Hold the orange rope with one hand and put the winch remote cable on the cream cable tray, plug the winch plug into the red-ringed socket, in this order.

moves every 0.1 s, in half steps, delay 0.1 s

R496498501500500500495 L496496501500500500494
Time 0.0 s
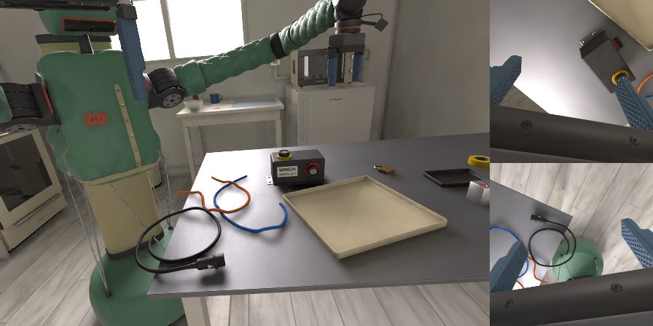C522 R458508310500600500420500440110e332469323 L571523443500600500420500440110e539487564

R499512508499494498500 L483504498499500498500
R502536522499482496492 L461516493498500497485
R503558533498474494500 L436530487495502497500
R506570539497468492493e502540486 L417540482493502495490
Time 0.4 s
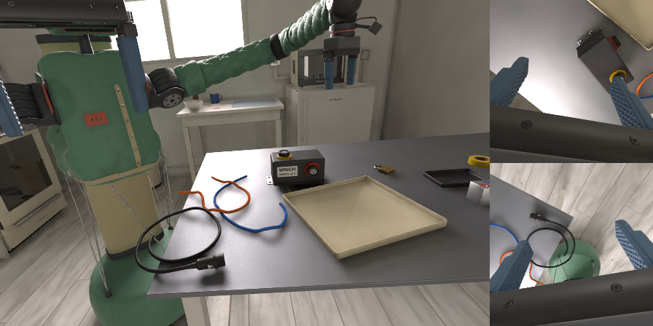C522 R458513313502600499425501434097e331471322 L566525442501600499420500440095e539488565

R508574542497466490500e502540486 L407546482493502495500
R506576543497466490493e503544485 L404546482492502496491
R506576543497466490500e506548485 L403548480492502496500
R508576545498464491493e509552485 L403550480492502496490
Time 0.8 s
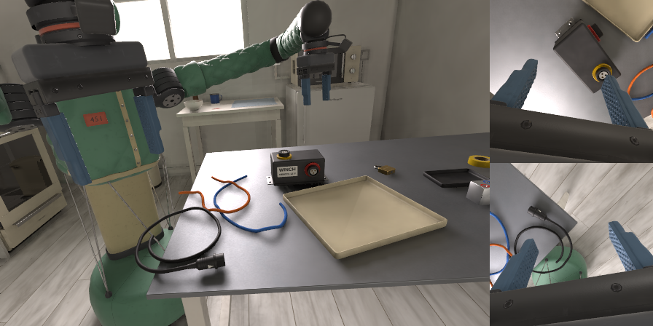C522 R460529321508600498443503418083e329479320 L548535438505600494419500441076e539492568

R508574542498464491500e510550487 L404550482492502496500
R508576542495464491492e508548488 L404548482491502495490
R508578545495466491500e510548490 L403548480492504493500e509490473
R508576545497466490493e511550488 L403548480493504495491e508486463
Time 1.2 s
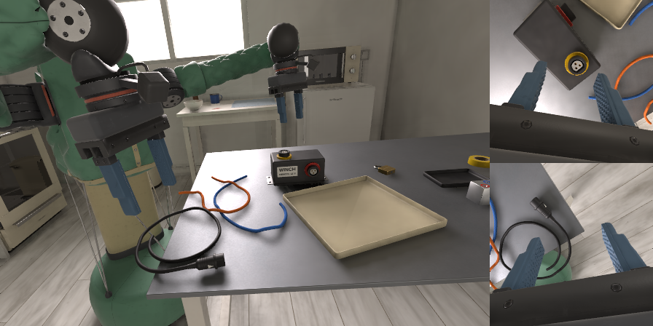C522 R462545330515599498466503406068e328487317 L528546434509599488418500442056e540493567

R506574543498466491500e513550490 L403548480492502496500e510486458
R508578545498464491493e514552492 L401550479492502496491e514488453
R508576545498464491500 L405546481492502496500e512484442
R506578546495464491496 L404550482492502496497e513482433
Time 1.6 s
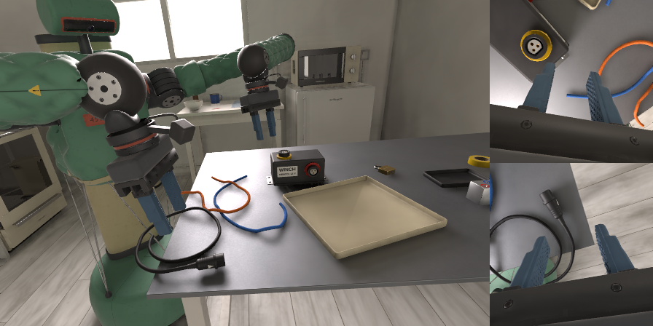C522 R464561339521598501491503400054e329496315 L509557430512598483417500444038e542490560

R505568542497468492500 L412558486493502495500
R505556535497474492500 L424570491
R503534520499484496500 L445566495497502500500
R500514510500492497500 L460556498e516532459
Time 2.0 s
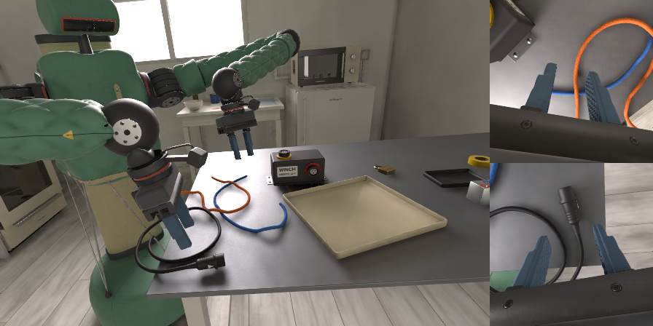C522 R466575347525597503512500401050e331505314 L492570427515597479417501445035e544488547

L477534500e513538474
R497496502 L488514502
hold
hold
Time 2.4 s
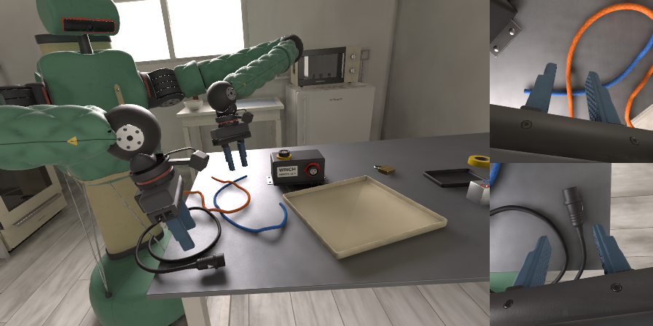C522 R466576348526597504514500401050e331506314 L488577427514597478416500445035e546493542

hold
L500498500
R497496500
L498496501
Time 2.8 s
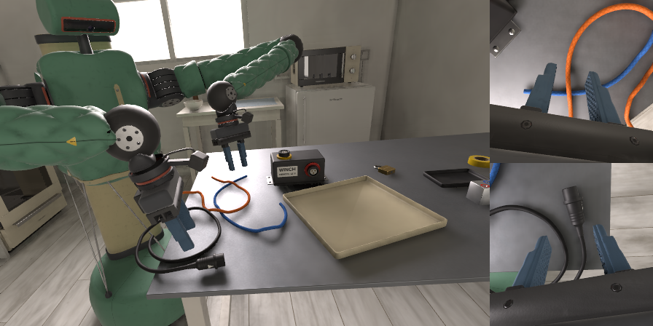C522 R466576348526597504514500401050e331507314 L489577427514597478416500445035e546493542

L497494500
R497496500
hold
hold
R505516496499500498492 L500516500500498500496
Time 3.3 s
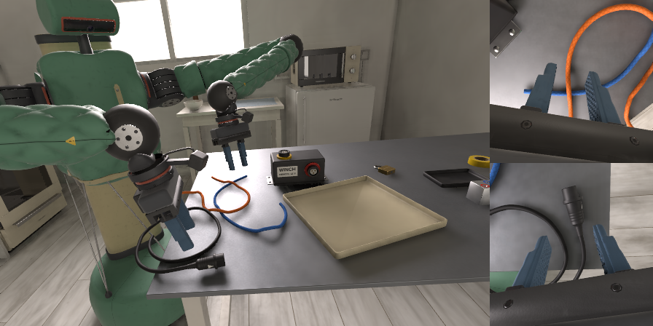C522 R466576348526597504514500401050e330506314 L489577427514597478416500445035e546493542

R511536494500500497486 L500536500500496500492
R515548493500498497500 L500548497
R515546493e524526501 L502548496500498500492
R513540497 L502542496e504514473
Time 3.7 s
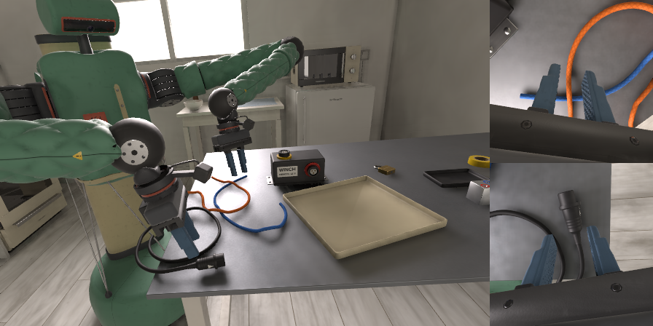C522 R468583346527596504514500401036e332511314 L489583427514597479417500444027e547496540

R511536501 L502538496e504512473
R510532503 L501532494e507524479
R507532502 L501530494e507544487
R503518500 L502516496e506534495
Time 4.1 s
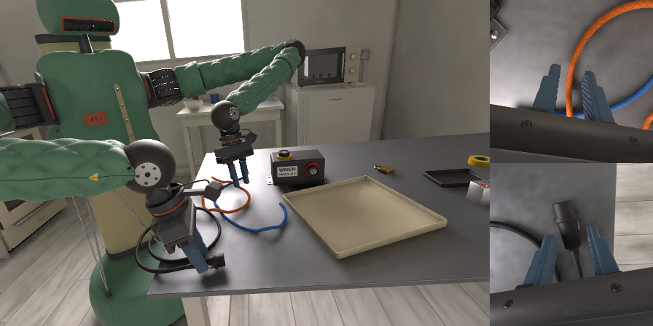C522 R471591346527596504515500401036e336513314 L490592426514597479418500443026e548499537

L500502500499498498500
hold
L497496500
hold
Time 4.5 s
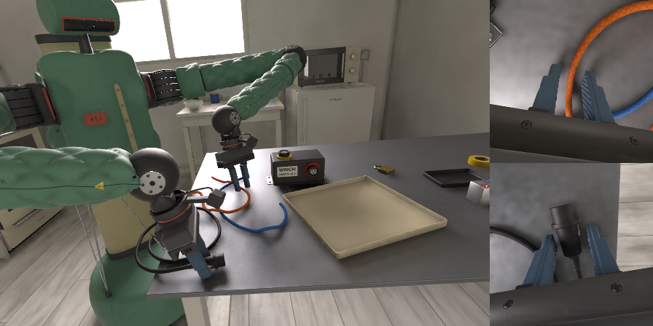C522 R472594346527596504515500401036e337515314 L490594425515597479418500443026e549503537

R500498500502500499464 L497498500500500500474
hold
hold
hold
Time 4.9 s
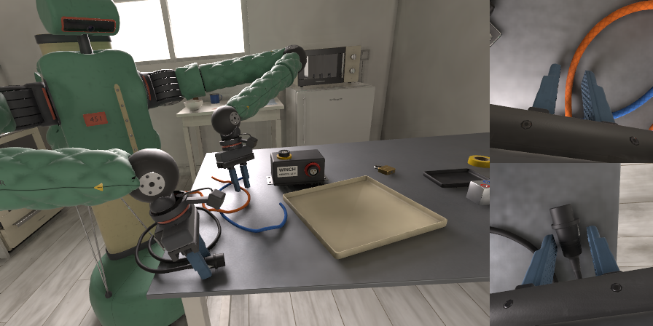C522 R472594346528596504515500401029e336515314 L490594425515597479418500443025e549503536

hold
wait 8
L496496501
hold
hold
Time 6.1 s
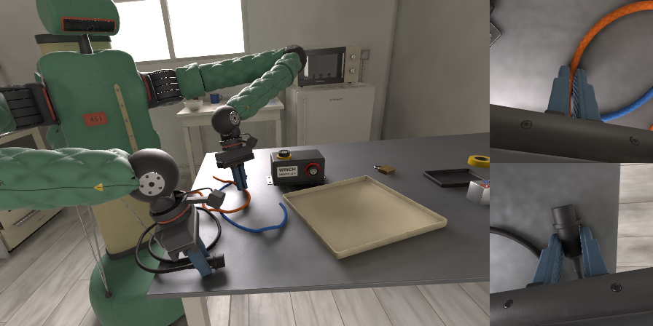C522 R472594346528596504515500401022e336515314 L490594425515597479418500443007e549503536

hold
R497470500
R497442500
R500412497500506500500
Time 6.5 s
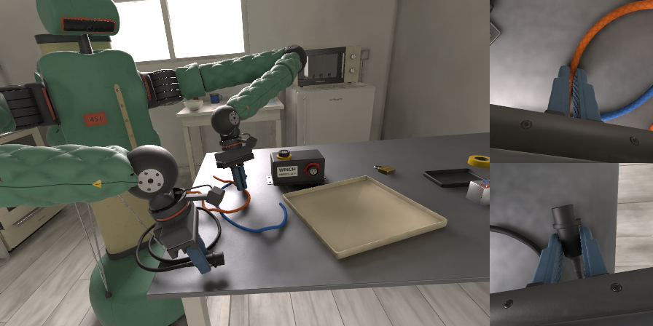C522 R472590346528596504515500401022e336514314 L490594425515597479418500443007e549503536

R503398495500510500500
R508388491500516500500e511448507
R508388488500516500500e512444508
R508384488501518502500
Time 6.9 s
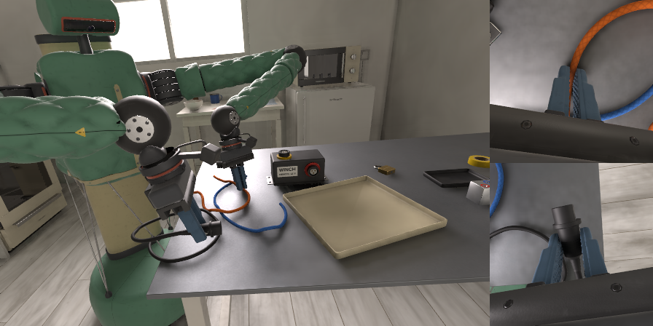C522 R473570345528596502506500400022e335505314 L490594425515597479418500443007e549504536

R507384487501518502500
R507384487500518500500e513454510
R508386488500518500500e516448513
R513386490503520500500e522446515
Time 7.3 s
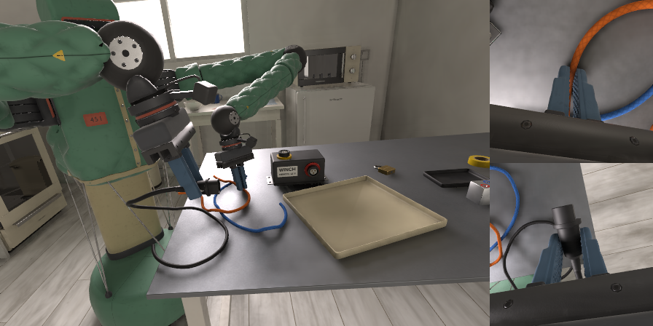C522 R475547342528596499494501400022e336494316 L490594425515597479418500443007e549503536

R519384492503524500500e531444519
R532392498500528500500
R545400505500532500500
R557416514500536500500
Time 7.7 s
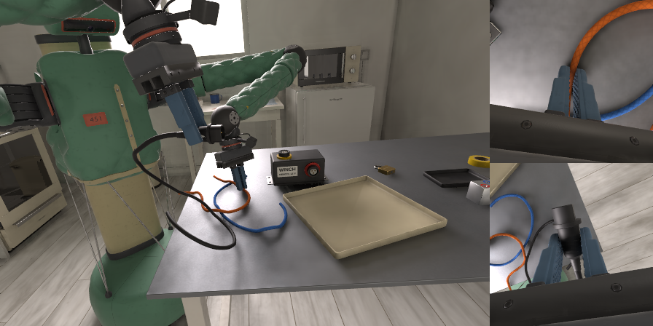C522 R481524341527596495476501403022e340481320 L490594425515597479418500443007e549503536

R566430519500538500500e587454538
R574448525500538500500e593458543
R576464529499538498500e596470544 L498496501
R578476530499538498500e599478547
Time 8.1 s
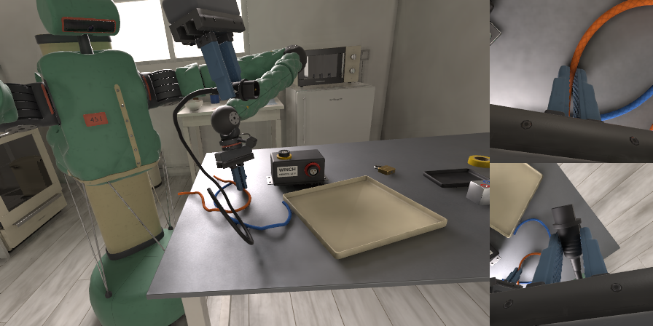C522 R496512345524596488451502413022e356470328 L490594425515597479418500443007e549503536

R580484533500540497500e602482551
R580488536500540497500
R580490536499538498500
R583490536500538500500
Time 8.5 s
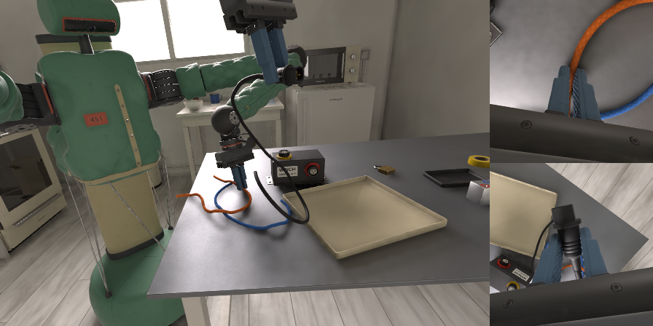C522 R513509351520596481428502431022e374464338 L490594425515597479418500443007e549503536

R583492536500538500500e609502572
R584492538500538497500e608504578
R577490536499538498500e605510580
R566490532499532498500e595518575
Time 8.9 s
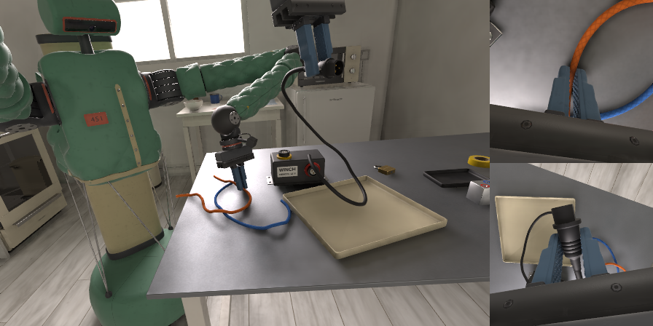C522 R531508359514596477412502453022e394462352 L490594425515597479418500443007e549503536

R550492524499524498500e578520563
R527494512500514497500e551520539
hold
R496496498
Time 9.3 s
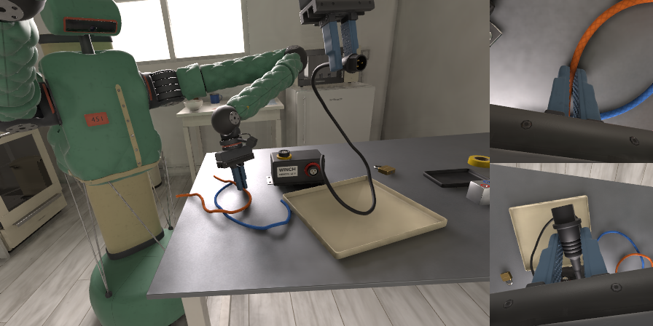C522 R540507363511596475406502467022e407463364 L490594425515597478418500443007e549503536

hold
hold
R497496502
hold
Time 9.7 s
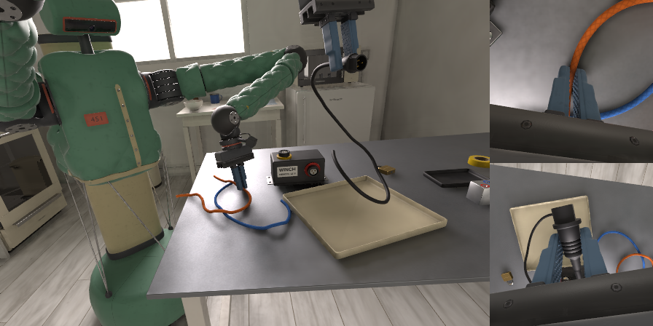C522 R540507363511596475406502467022e407463363 L490594425515597479418500443007e549503536

hold
hold
R497496500
hold
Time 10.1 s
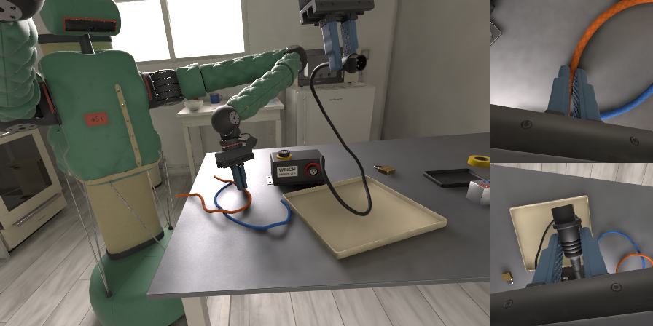C522 R540507363511596475406502467022e407463363 L490594425515597479418500443007e549503536

hold
hold
hold
hold
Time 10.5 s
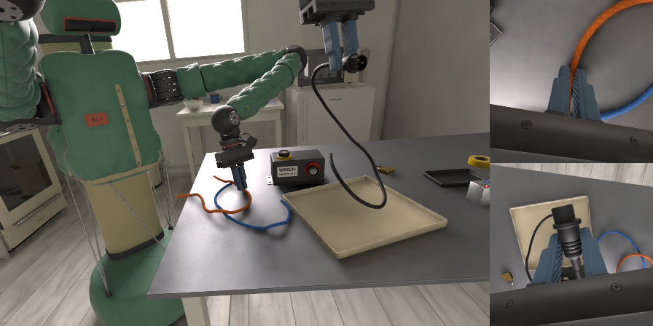C522 R540507363511596475406502467022e407463363 L490594425515597479418500443007e549503536

hold
hold
hold
hold
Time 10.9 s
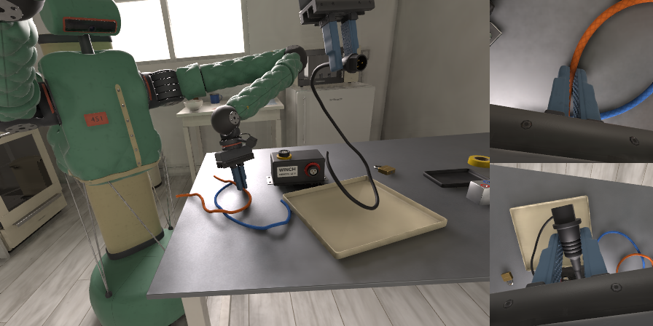C522 R540507363511596475406502467022e407463363 L490594425515597479418500443007e549503536

hold
hold
hold
hold
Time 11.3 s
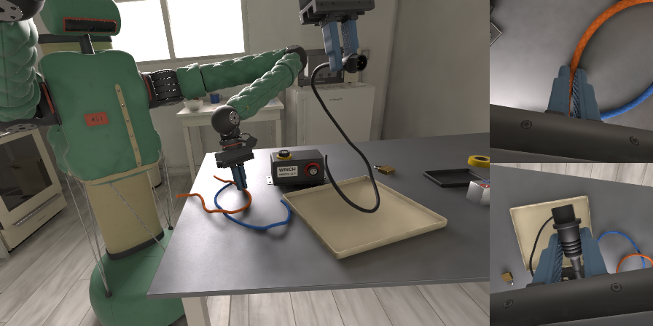C522 R540507363511596475406502467022e407463363 L490594425515597479418500443007e549503536

hold
hold
hold
hold
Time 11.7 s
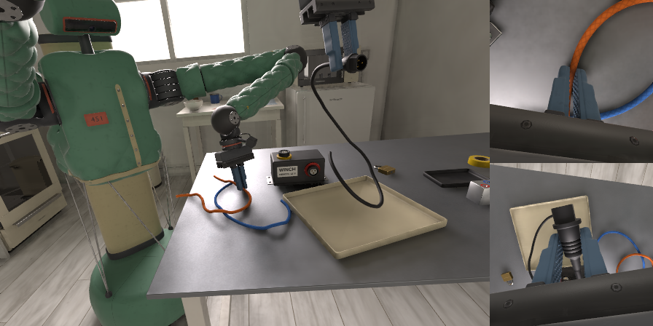C522 R540507363511596475406502467022e407463363 L490594425515597479418500443007e549503536

hold
hold
hold
R496500501
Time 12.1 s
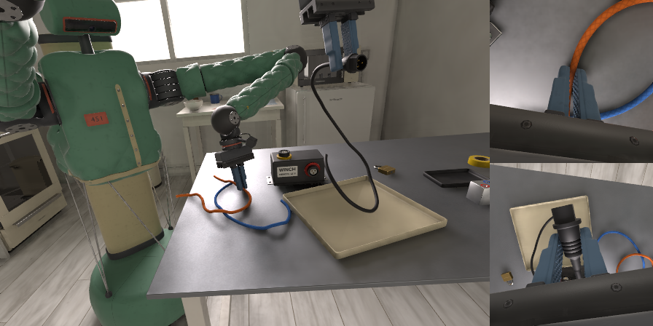C522 R540507363511596475406502467022e407463363 L490594425515597479418500443007e549503536

R498524497
R499554493
R500584487e521552488
R502600486e520558487
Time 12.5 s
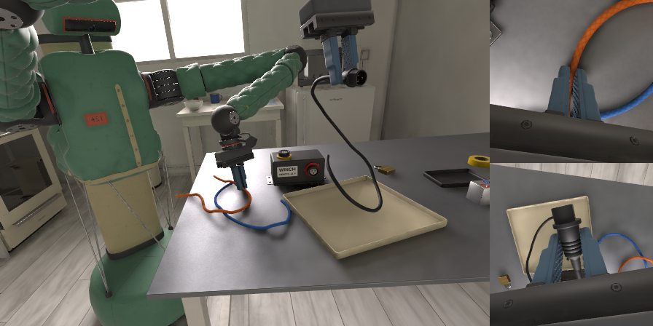C522 R541515362511596475406502467022e408466362 L490594425515596478418500443007e549503536

R502610486502502499500e519564485
R500610487e523568487
R500608490e523568490
R501608494e525570493
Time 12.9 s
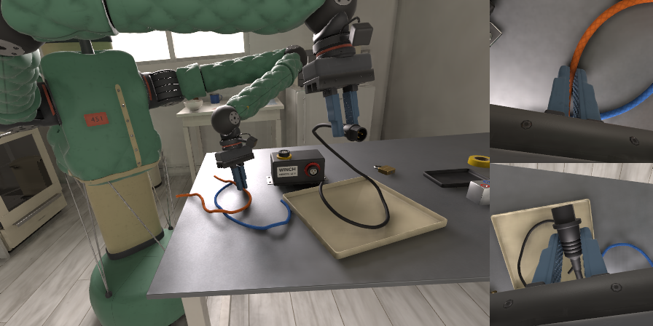C522 R541538359511596475405502467022e409476358 L490594425515597479418500443007e549503536

R500604497e525566496
R500604500
R500600503
R499600506e527568504
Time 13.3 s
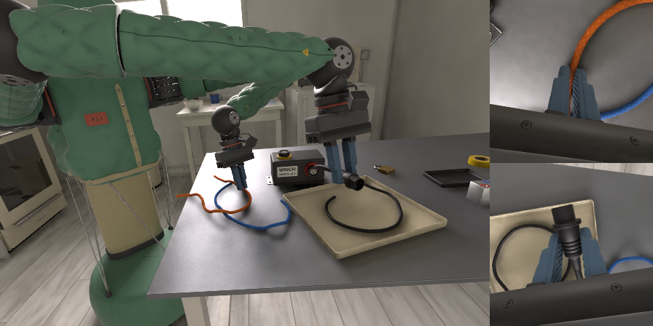C522 R542561358511596475405502467022e411487355 L490594425515596478418500443007e549503536

R501598504e527566509
R501592504e529566510
R499580506
R498564507
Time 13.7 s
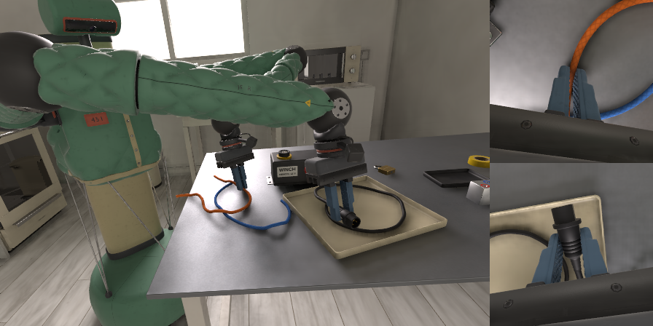C522 R543582359511596475405502467022e414498355 L490594425515597478418500443007e549503536

R498548507
R498536507
R498518507
R498504504500502500514
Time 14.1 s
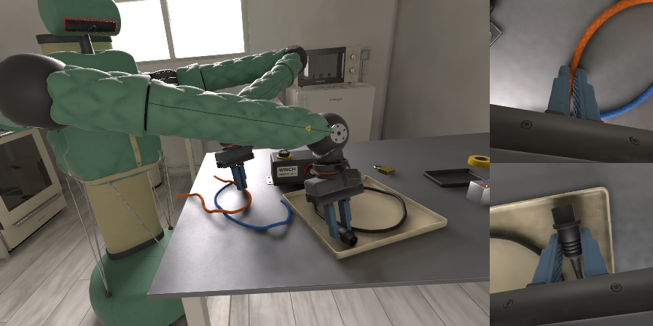C522 R543592360511596475406502467022e415505355 L490594425515597479418500443007e549503536

hold
R497496500500500500500
hold
hold
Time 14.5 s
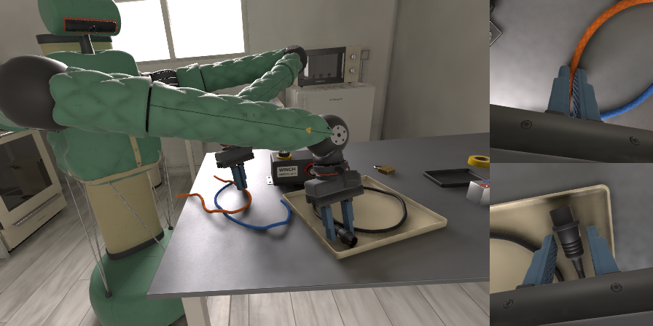C522 R543592360511596475405502468036e416505355 L490594425515597478418500443007e549503536

hold
hold
hold
R497496502
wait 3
R496494501504498486500e493510488 L497498500500500500523
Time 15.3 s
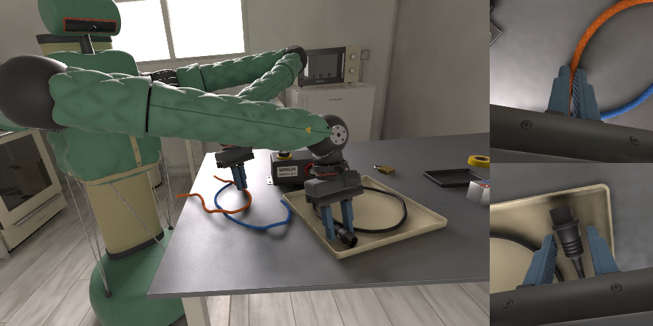C522 R543592360511596475405502468036e415505355 L490594425515597479418500443007e549503536

R497492502510494474500 L497492500
R496488501512494467500 L497468500504502502500
R495490504512494467497 L497440500505504503500
R497490505513494469500 L499414498507504505500e493466513
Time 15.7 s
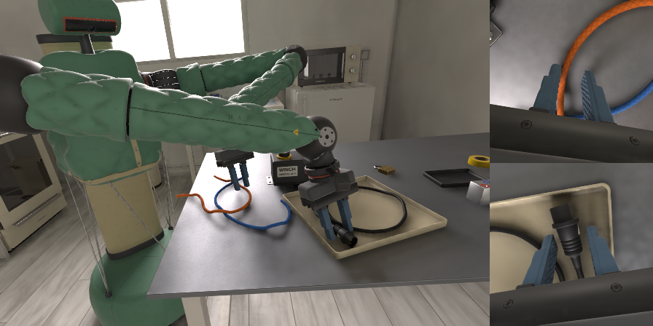C522 R543592361525595481408518466036e408505348 L490592425514597479418500443030e549502536

R497492505512494473492 L500402500509504505500e493458513
R498496501508496484500 L504394502511504507500e490460513
R500500500504498492500 L511394507511504507500e489468519
R502502503 L528402516509508505500e489480534
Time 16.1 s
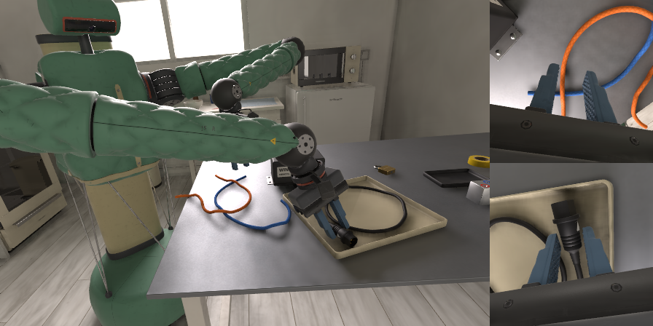C522 R543591361543590489414536464028e399508340 L491573425510598485416500446030e547494540

R500500500500500500472 L550410527511510504500e489492550
R498498501 L570428539509510505500e488510568
L582448545508510504500e489524576
L593460549507512502500e487532574
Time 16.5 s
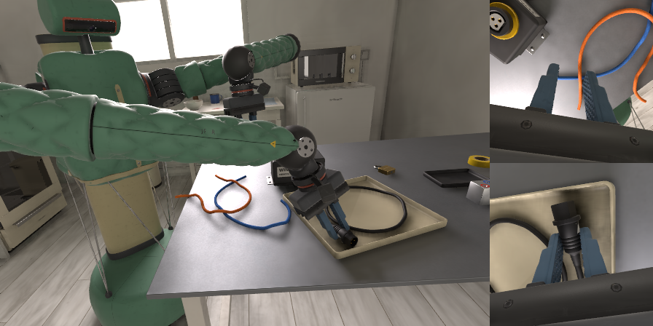C522 R543591361543590489414537464021e399509340 L500555430505599491413500451030e544492552

R497496500 L597468551506512501500e485536568
L598470552506512501500e485532561
L598470552506512501500
R497496500 L596468554506512501500
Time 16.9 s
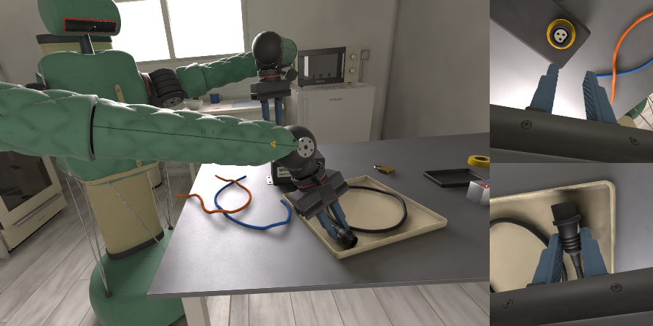C522 R543591362543590490414537464021e399509340 L520549440502600494409499459030e541499567

L598470552506512501500
L595470552506512501500
L591470547506510501500
L574476541506508501500
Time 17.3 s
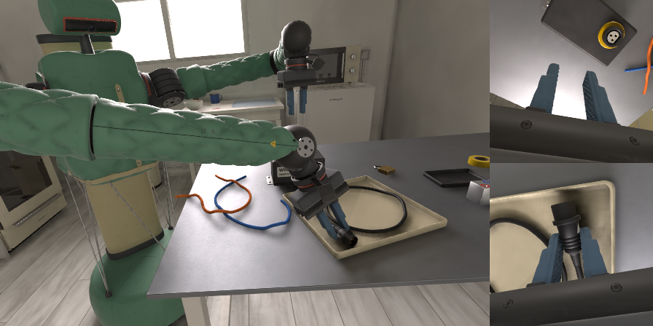C522 R543591362543590490414537464021e399509340 L540543451500600497406499467030e538505577

L554482529504506499500
L528488516e500496497
Le502492493
hold
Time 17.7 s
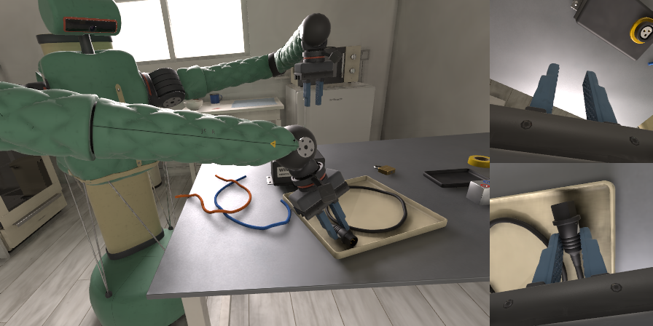C522 R543591361543590490414537464021e399509340 L553539458499600500404499471030e536507581

hold
R500474500499488498500
R500452500497476500500e501496502 L498496501
R501452502497470502500e507498505
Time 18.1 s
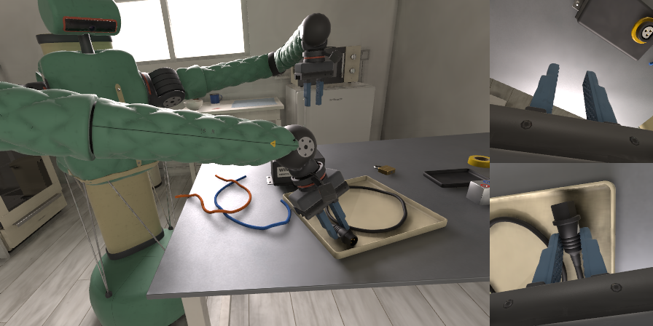C522 R543590362544589491416537461021e399509340 L553539458500600500404500471030e536506581

R505468509494466505500e517508512
R508482514491462505500
R510488515488462504500
R507490515488462504500
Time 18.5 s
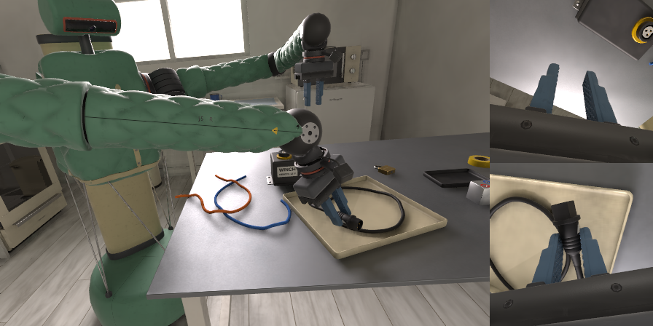C522 R545583363543590497426533441021e399507340 L553539458500600500404500471030e536507581

R508490517489462506500
R508490517489462506500e530518522
R508490517489462506500e532516523
R507490515488462504500e527514522
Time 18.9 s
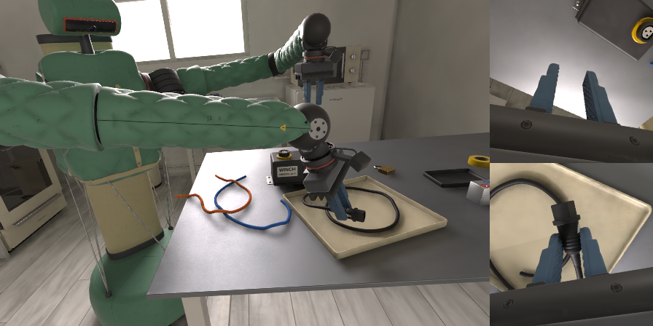C522 R547582366539592501444525421021e402508342 L553539458500600500404500471030e536507581

R507490515489462506500e533516525
R507490515489462506500
R507490515489462506500
R507490515488464504500
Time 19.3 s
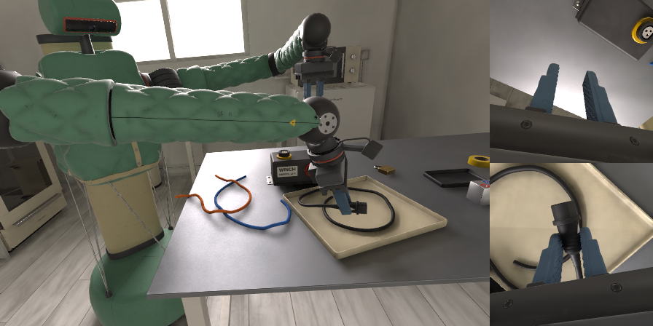C522 R549581369535594504467516407021e406509345 L553539458500600500404500471030e536507581

R507490515488462504500
R507490515488462504500
R507490512489464506500e536510533
R507490515489464506500e537508534
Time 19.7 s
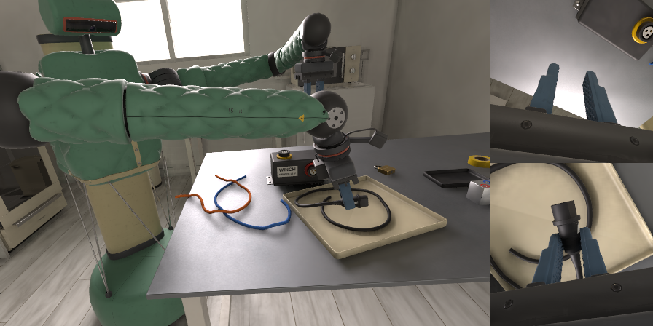C522 R551579372530595505493507401021e409510348 L553539458500600500404500471030e536507581

R507490515488464504500e533508532
R507490515488462504500e533514532
R507490515488462504500e535512534
R505490516487462503500e529510530
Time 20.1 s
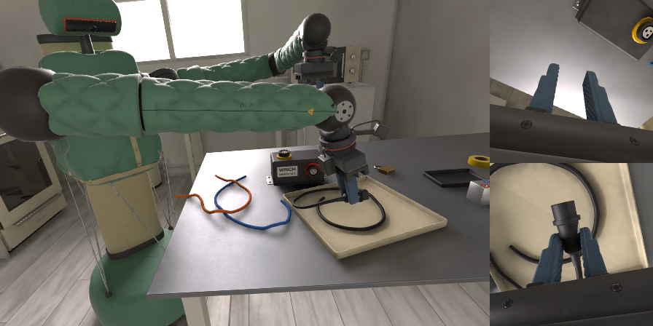C522 R553578375525597505520499402021e414509353 L553539458500600500404500471030e536507581

R507492518487462500500e528508529 L497498500
R508492519486464498500
R506492521488464497500
R506492523488464494500
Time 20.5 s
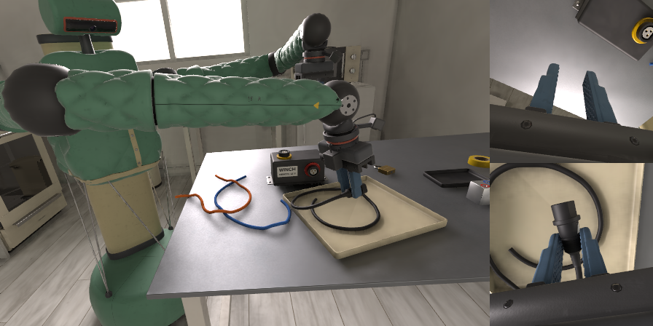C522 R555577378524597502545491411021e417508356 L553539458500600500404500471030e536506581

R506494523488464492500
R506496526486464488500
R505496529486464486500e508506507
R505496532486466483500
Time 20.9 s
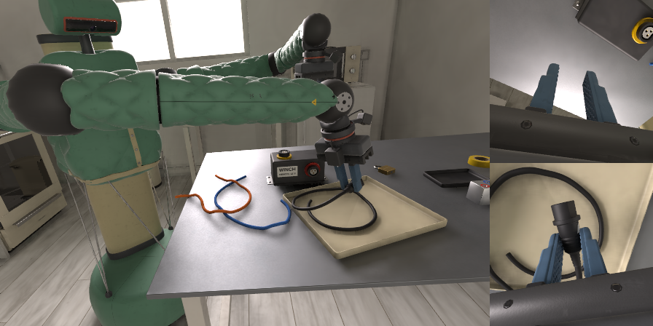C522 R557577383528596500565481427021e417508356 L553539458500600500404500471030e536506581

R505496532488468482500
R505498535489468480500
R505498535489468480500
R503498536488468479500
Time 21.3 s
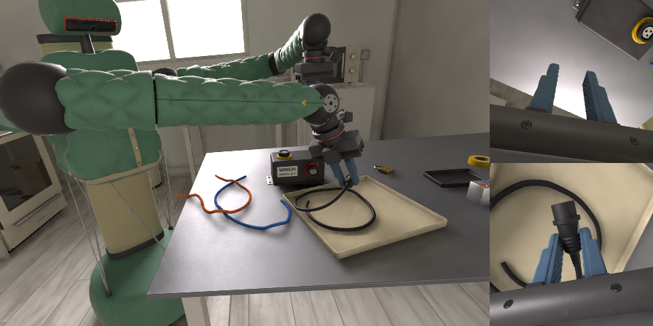C522 R559577390540591499577466446021e415508354 L553539458500600500404500471030e536506581

R503498536490468477500e495518494
R499498534491470476500
R495498532490472475500
R491500530490472472500
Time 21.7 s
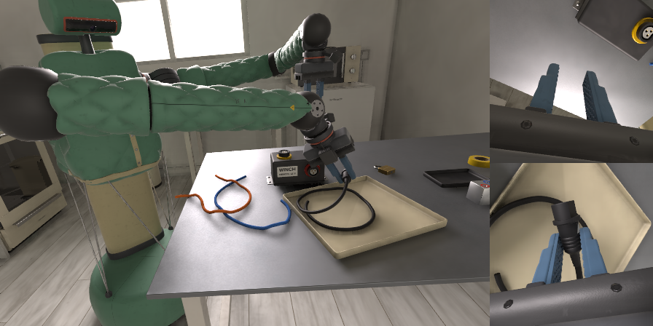C522 R560577397554584503580450467021e413509351 L553539458500600500404500471030e536506581

R487500526492474471500
R482500522494478467500
R477500519495480465500
R474502516498482468500
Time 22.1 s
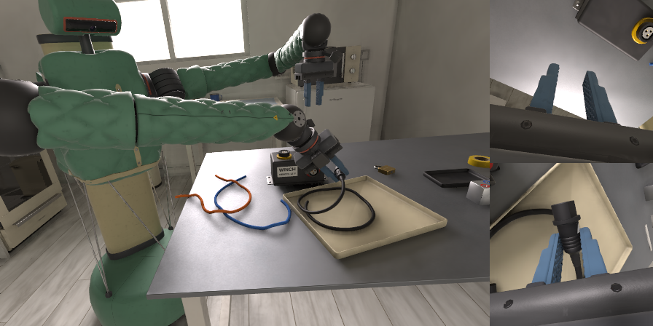C522 R558578402569572509572432485021e406513345 L553539458500600500404500471030e536506581

R473500511499486470500
R472498510499490473500
R472500507500490474500
R474500506500492474500
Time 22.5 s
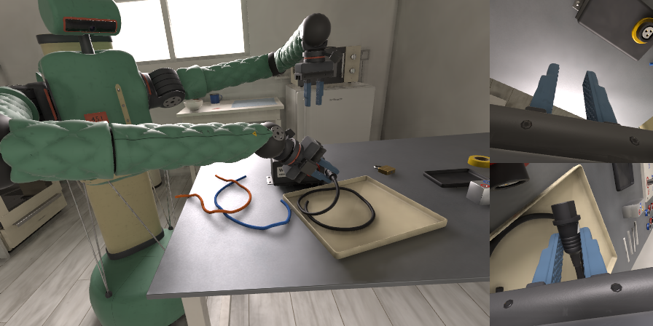C522 R553578405581556516557418493021e398524338 L553539458500600500404500471030e536507581

R472502507500492474500
R472502507500492474500
R475504507501492476500
R483512508500494484500
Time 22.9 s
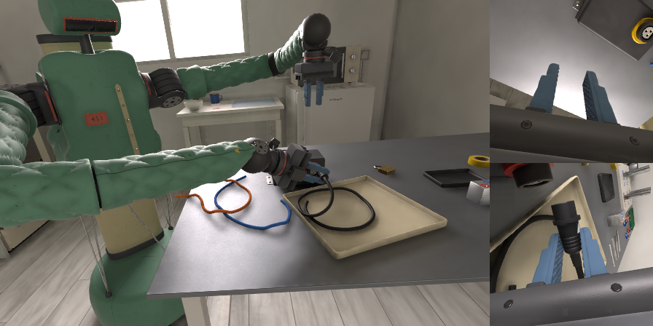C522 R547579406589539521541409497021e387546334 L553539458500600500404500471030e536507581

R492518509501496492500
R498510507
hold
hold
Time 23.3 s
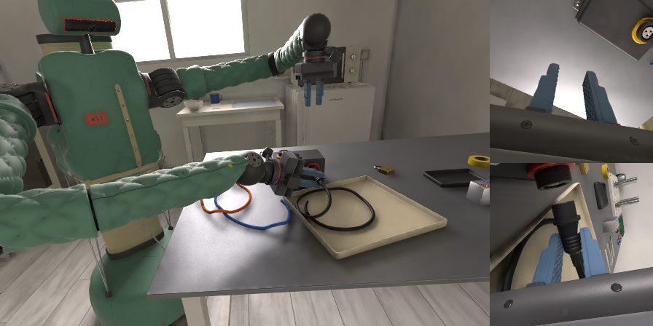C522 R546582408591534524536407498021e385552334 L553539458500600500404500471030e536507581

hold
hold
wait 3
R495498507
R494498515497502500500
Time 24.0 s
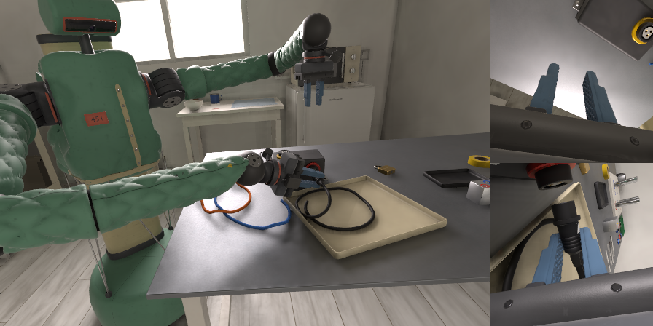C522 R546582407591534524536407498021e385552334 L553539457500600500404500471030e536507581

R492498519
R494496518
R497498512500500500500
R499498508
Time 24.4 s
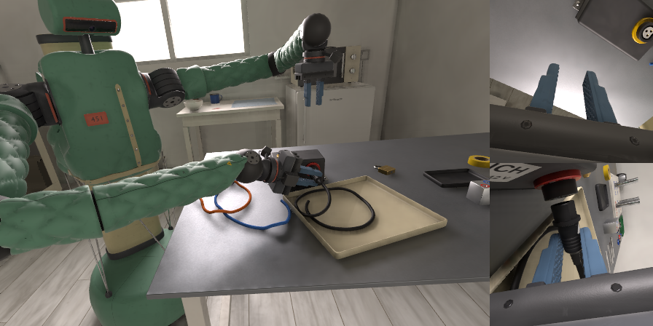C522 R545582411591535522536407499021e386554335 L553539458500600500404500471030e536507581

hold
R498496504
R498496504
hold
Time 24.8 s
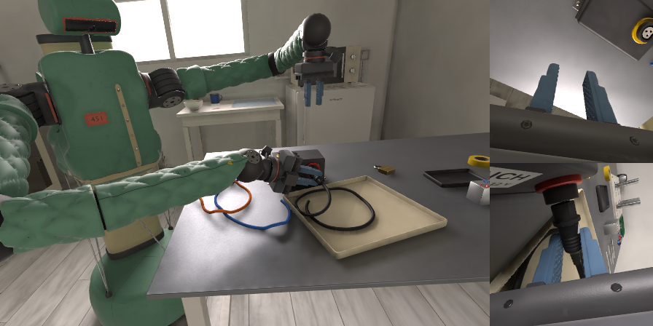C522 R545582412591535522536407499021e386554336 L553539458500600500404500471030e536507581

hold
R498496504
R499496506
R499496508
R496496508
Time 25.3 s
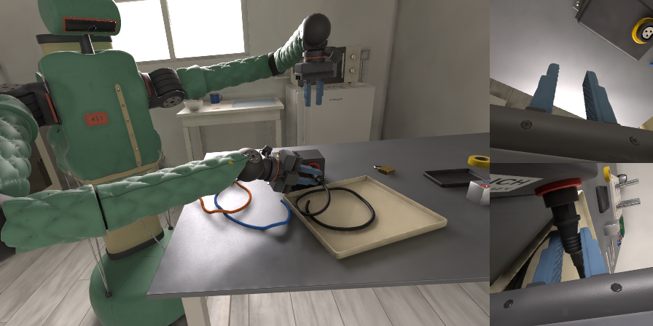C522 R546583412591535522536407499021e387554336 L553539458500600500404500471030e536507581

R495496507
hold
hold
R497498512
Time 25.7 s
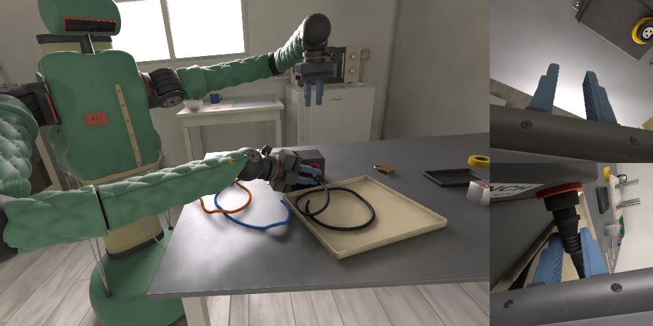C522 R545582413591535522536407499021e387555336 L553539457500600500404500471030e536507581

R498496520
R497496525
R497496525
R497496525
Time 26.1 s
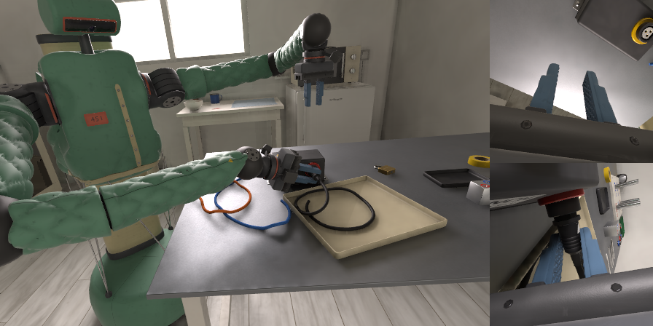C522 R545582415591535521536407499021e388556337 L553539457500600500404500471030e536507581

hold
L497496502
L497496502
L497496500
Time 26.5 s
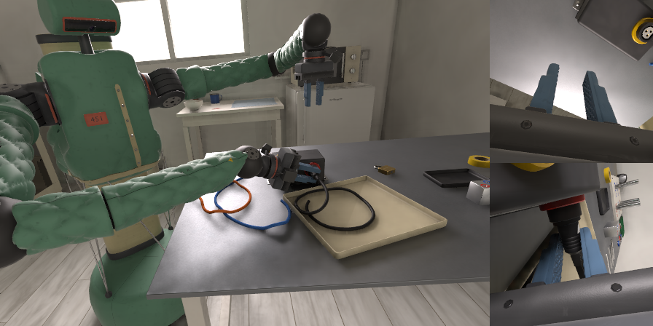C522 R545582416591535520536407499021e388557338 L553539458500600500404500471030e536507581

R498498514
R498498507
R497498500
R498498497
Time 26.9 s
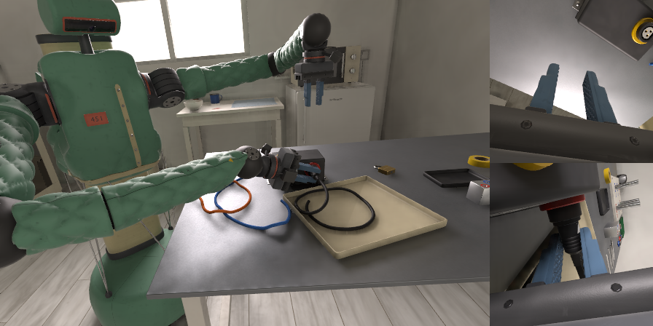C522 R545582416591535521536407499021e388557338 L553539458500600500404500471030e536507581

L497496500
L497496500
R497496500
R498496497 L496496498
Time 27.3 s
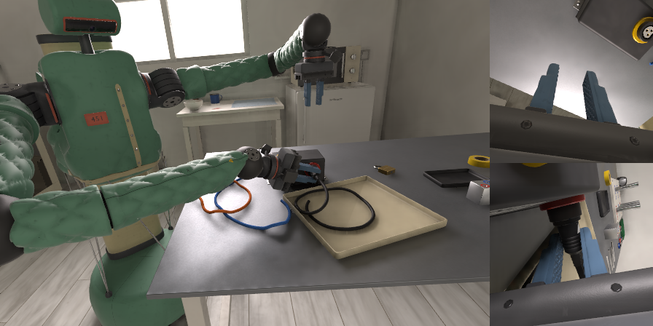C522 R545582416591535523536407499021e388556337 L553539458500600500404500471030e536507581

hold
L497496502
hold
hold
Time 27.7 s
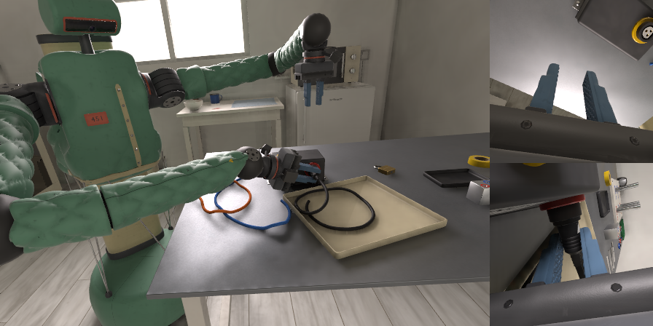C522 R545582416591535523536407499021e388555337 L553539458500600500404500471030e536506581

R496498495 L497496500
hold
R496498495500502500514 L497496500
R497498500500500500500
R497496502
R498496504
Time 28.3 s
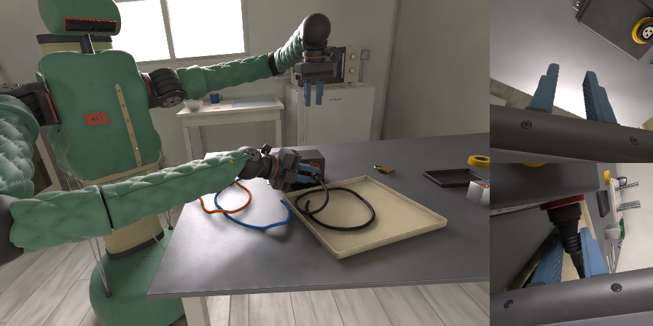C522 R545583416591535523536407499022e388556337 L553539458500600500404500471030e536507581

R494494502
R480490498
R463482489
R450468479
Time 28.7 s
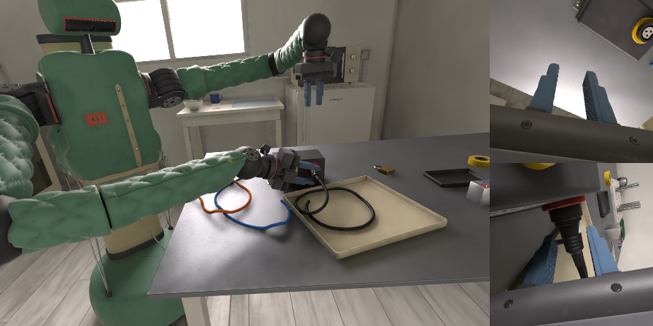C522 R544582416591535523536407499035e387555336 L553539458500600500404500471030e536507581

R441456468
R439448459
R437442453
R437438450
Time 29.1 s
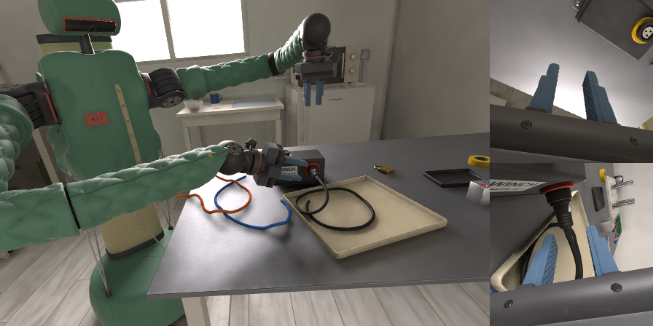C522 R533575410591535523536407499035e376550329 L553539458500600500404500471030e536507581

R436438449
R440442451e440430466
R444444452
R454452462
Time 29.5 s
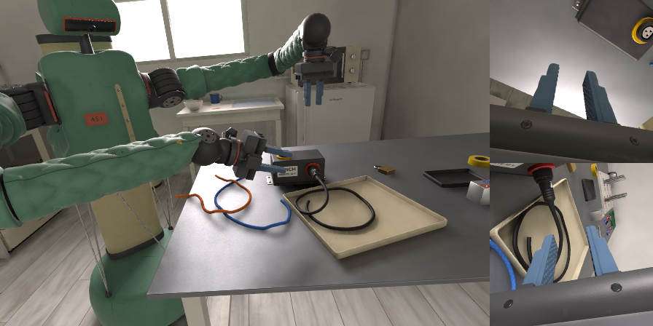C522 R520563399591535523536407499035e362537321 L553539458500600500404500471030e536507581

R463464473
R480482488
hold
hold
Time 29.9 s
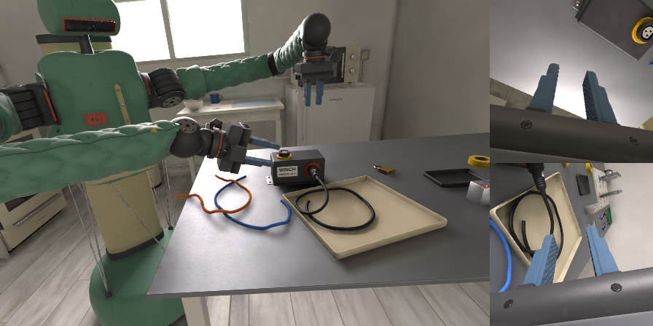C522 R513555393591535523536407499035e354528317 L553539458500600500404500471030e536507581

hold
hold
hold
hold
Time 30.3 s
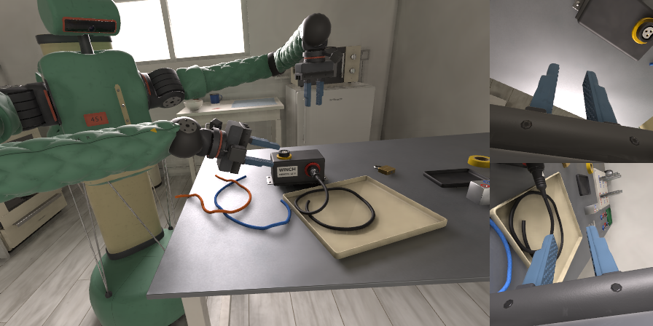C522 R513556393591535523536407499035e354528317 L553539457500600500404500471030e536507581

hold
hold
hold
hold
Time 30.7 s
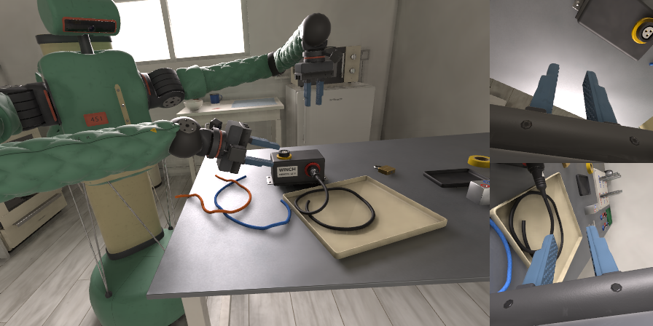C522 R513556393591535523536407499035e354528317 L553539458500600500404500471030e536507581

done
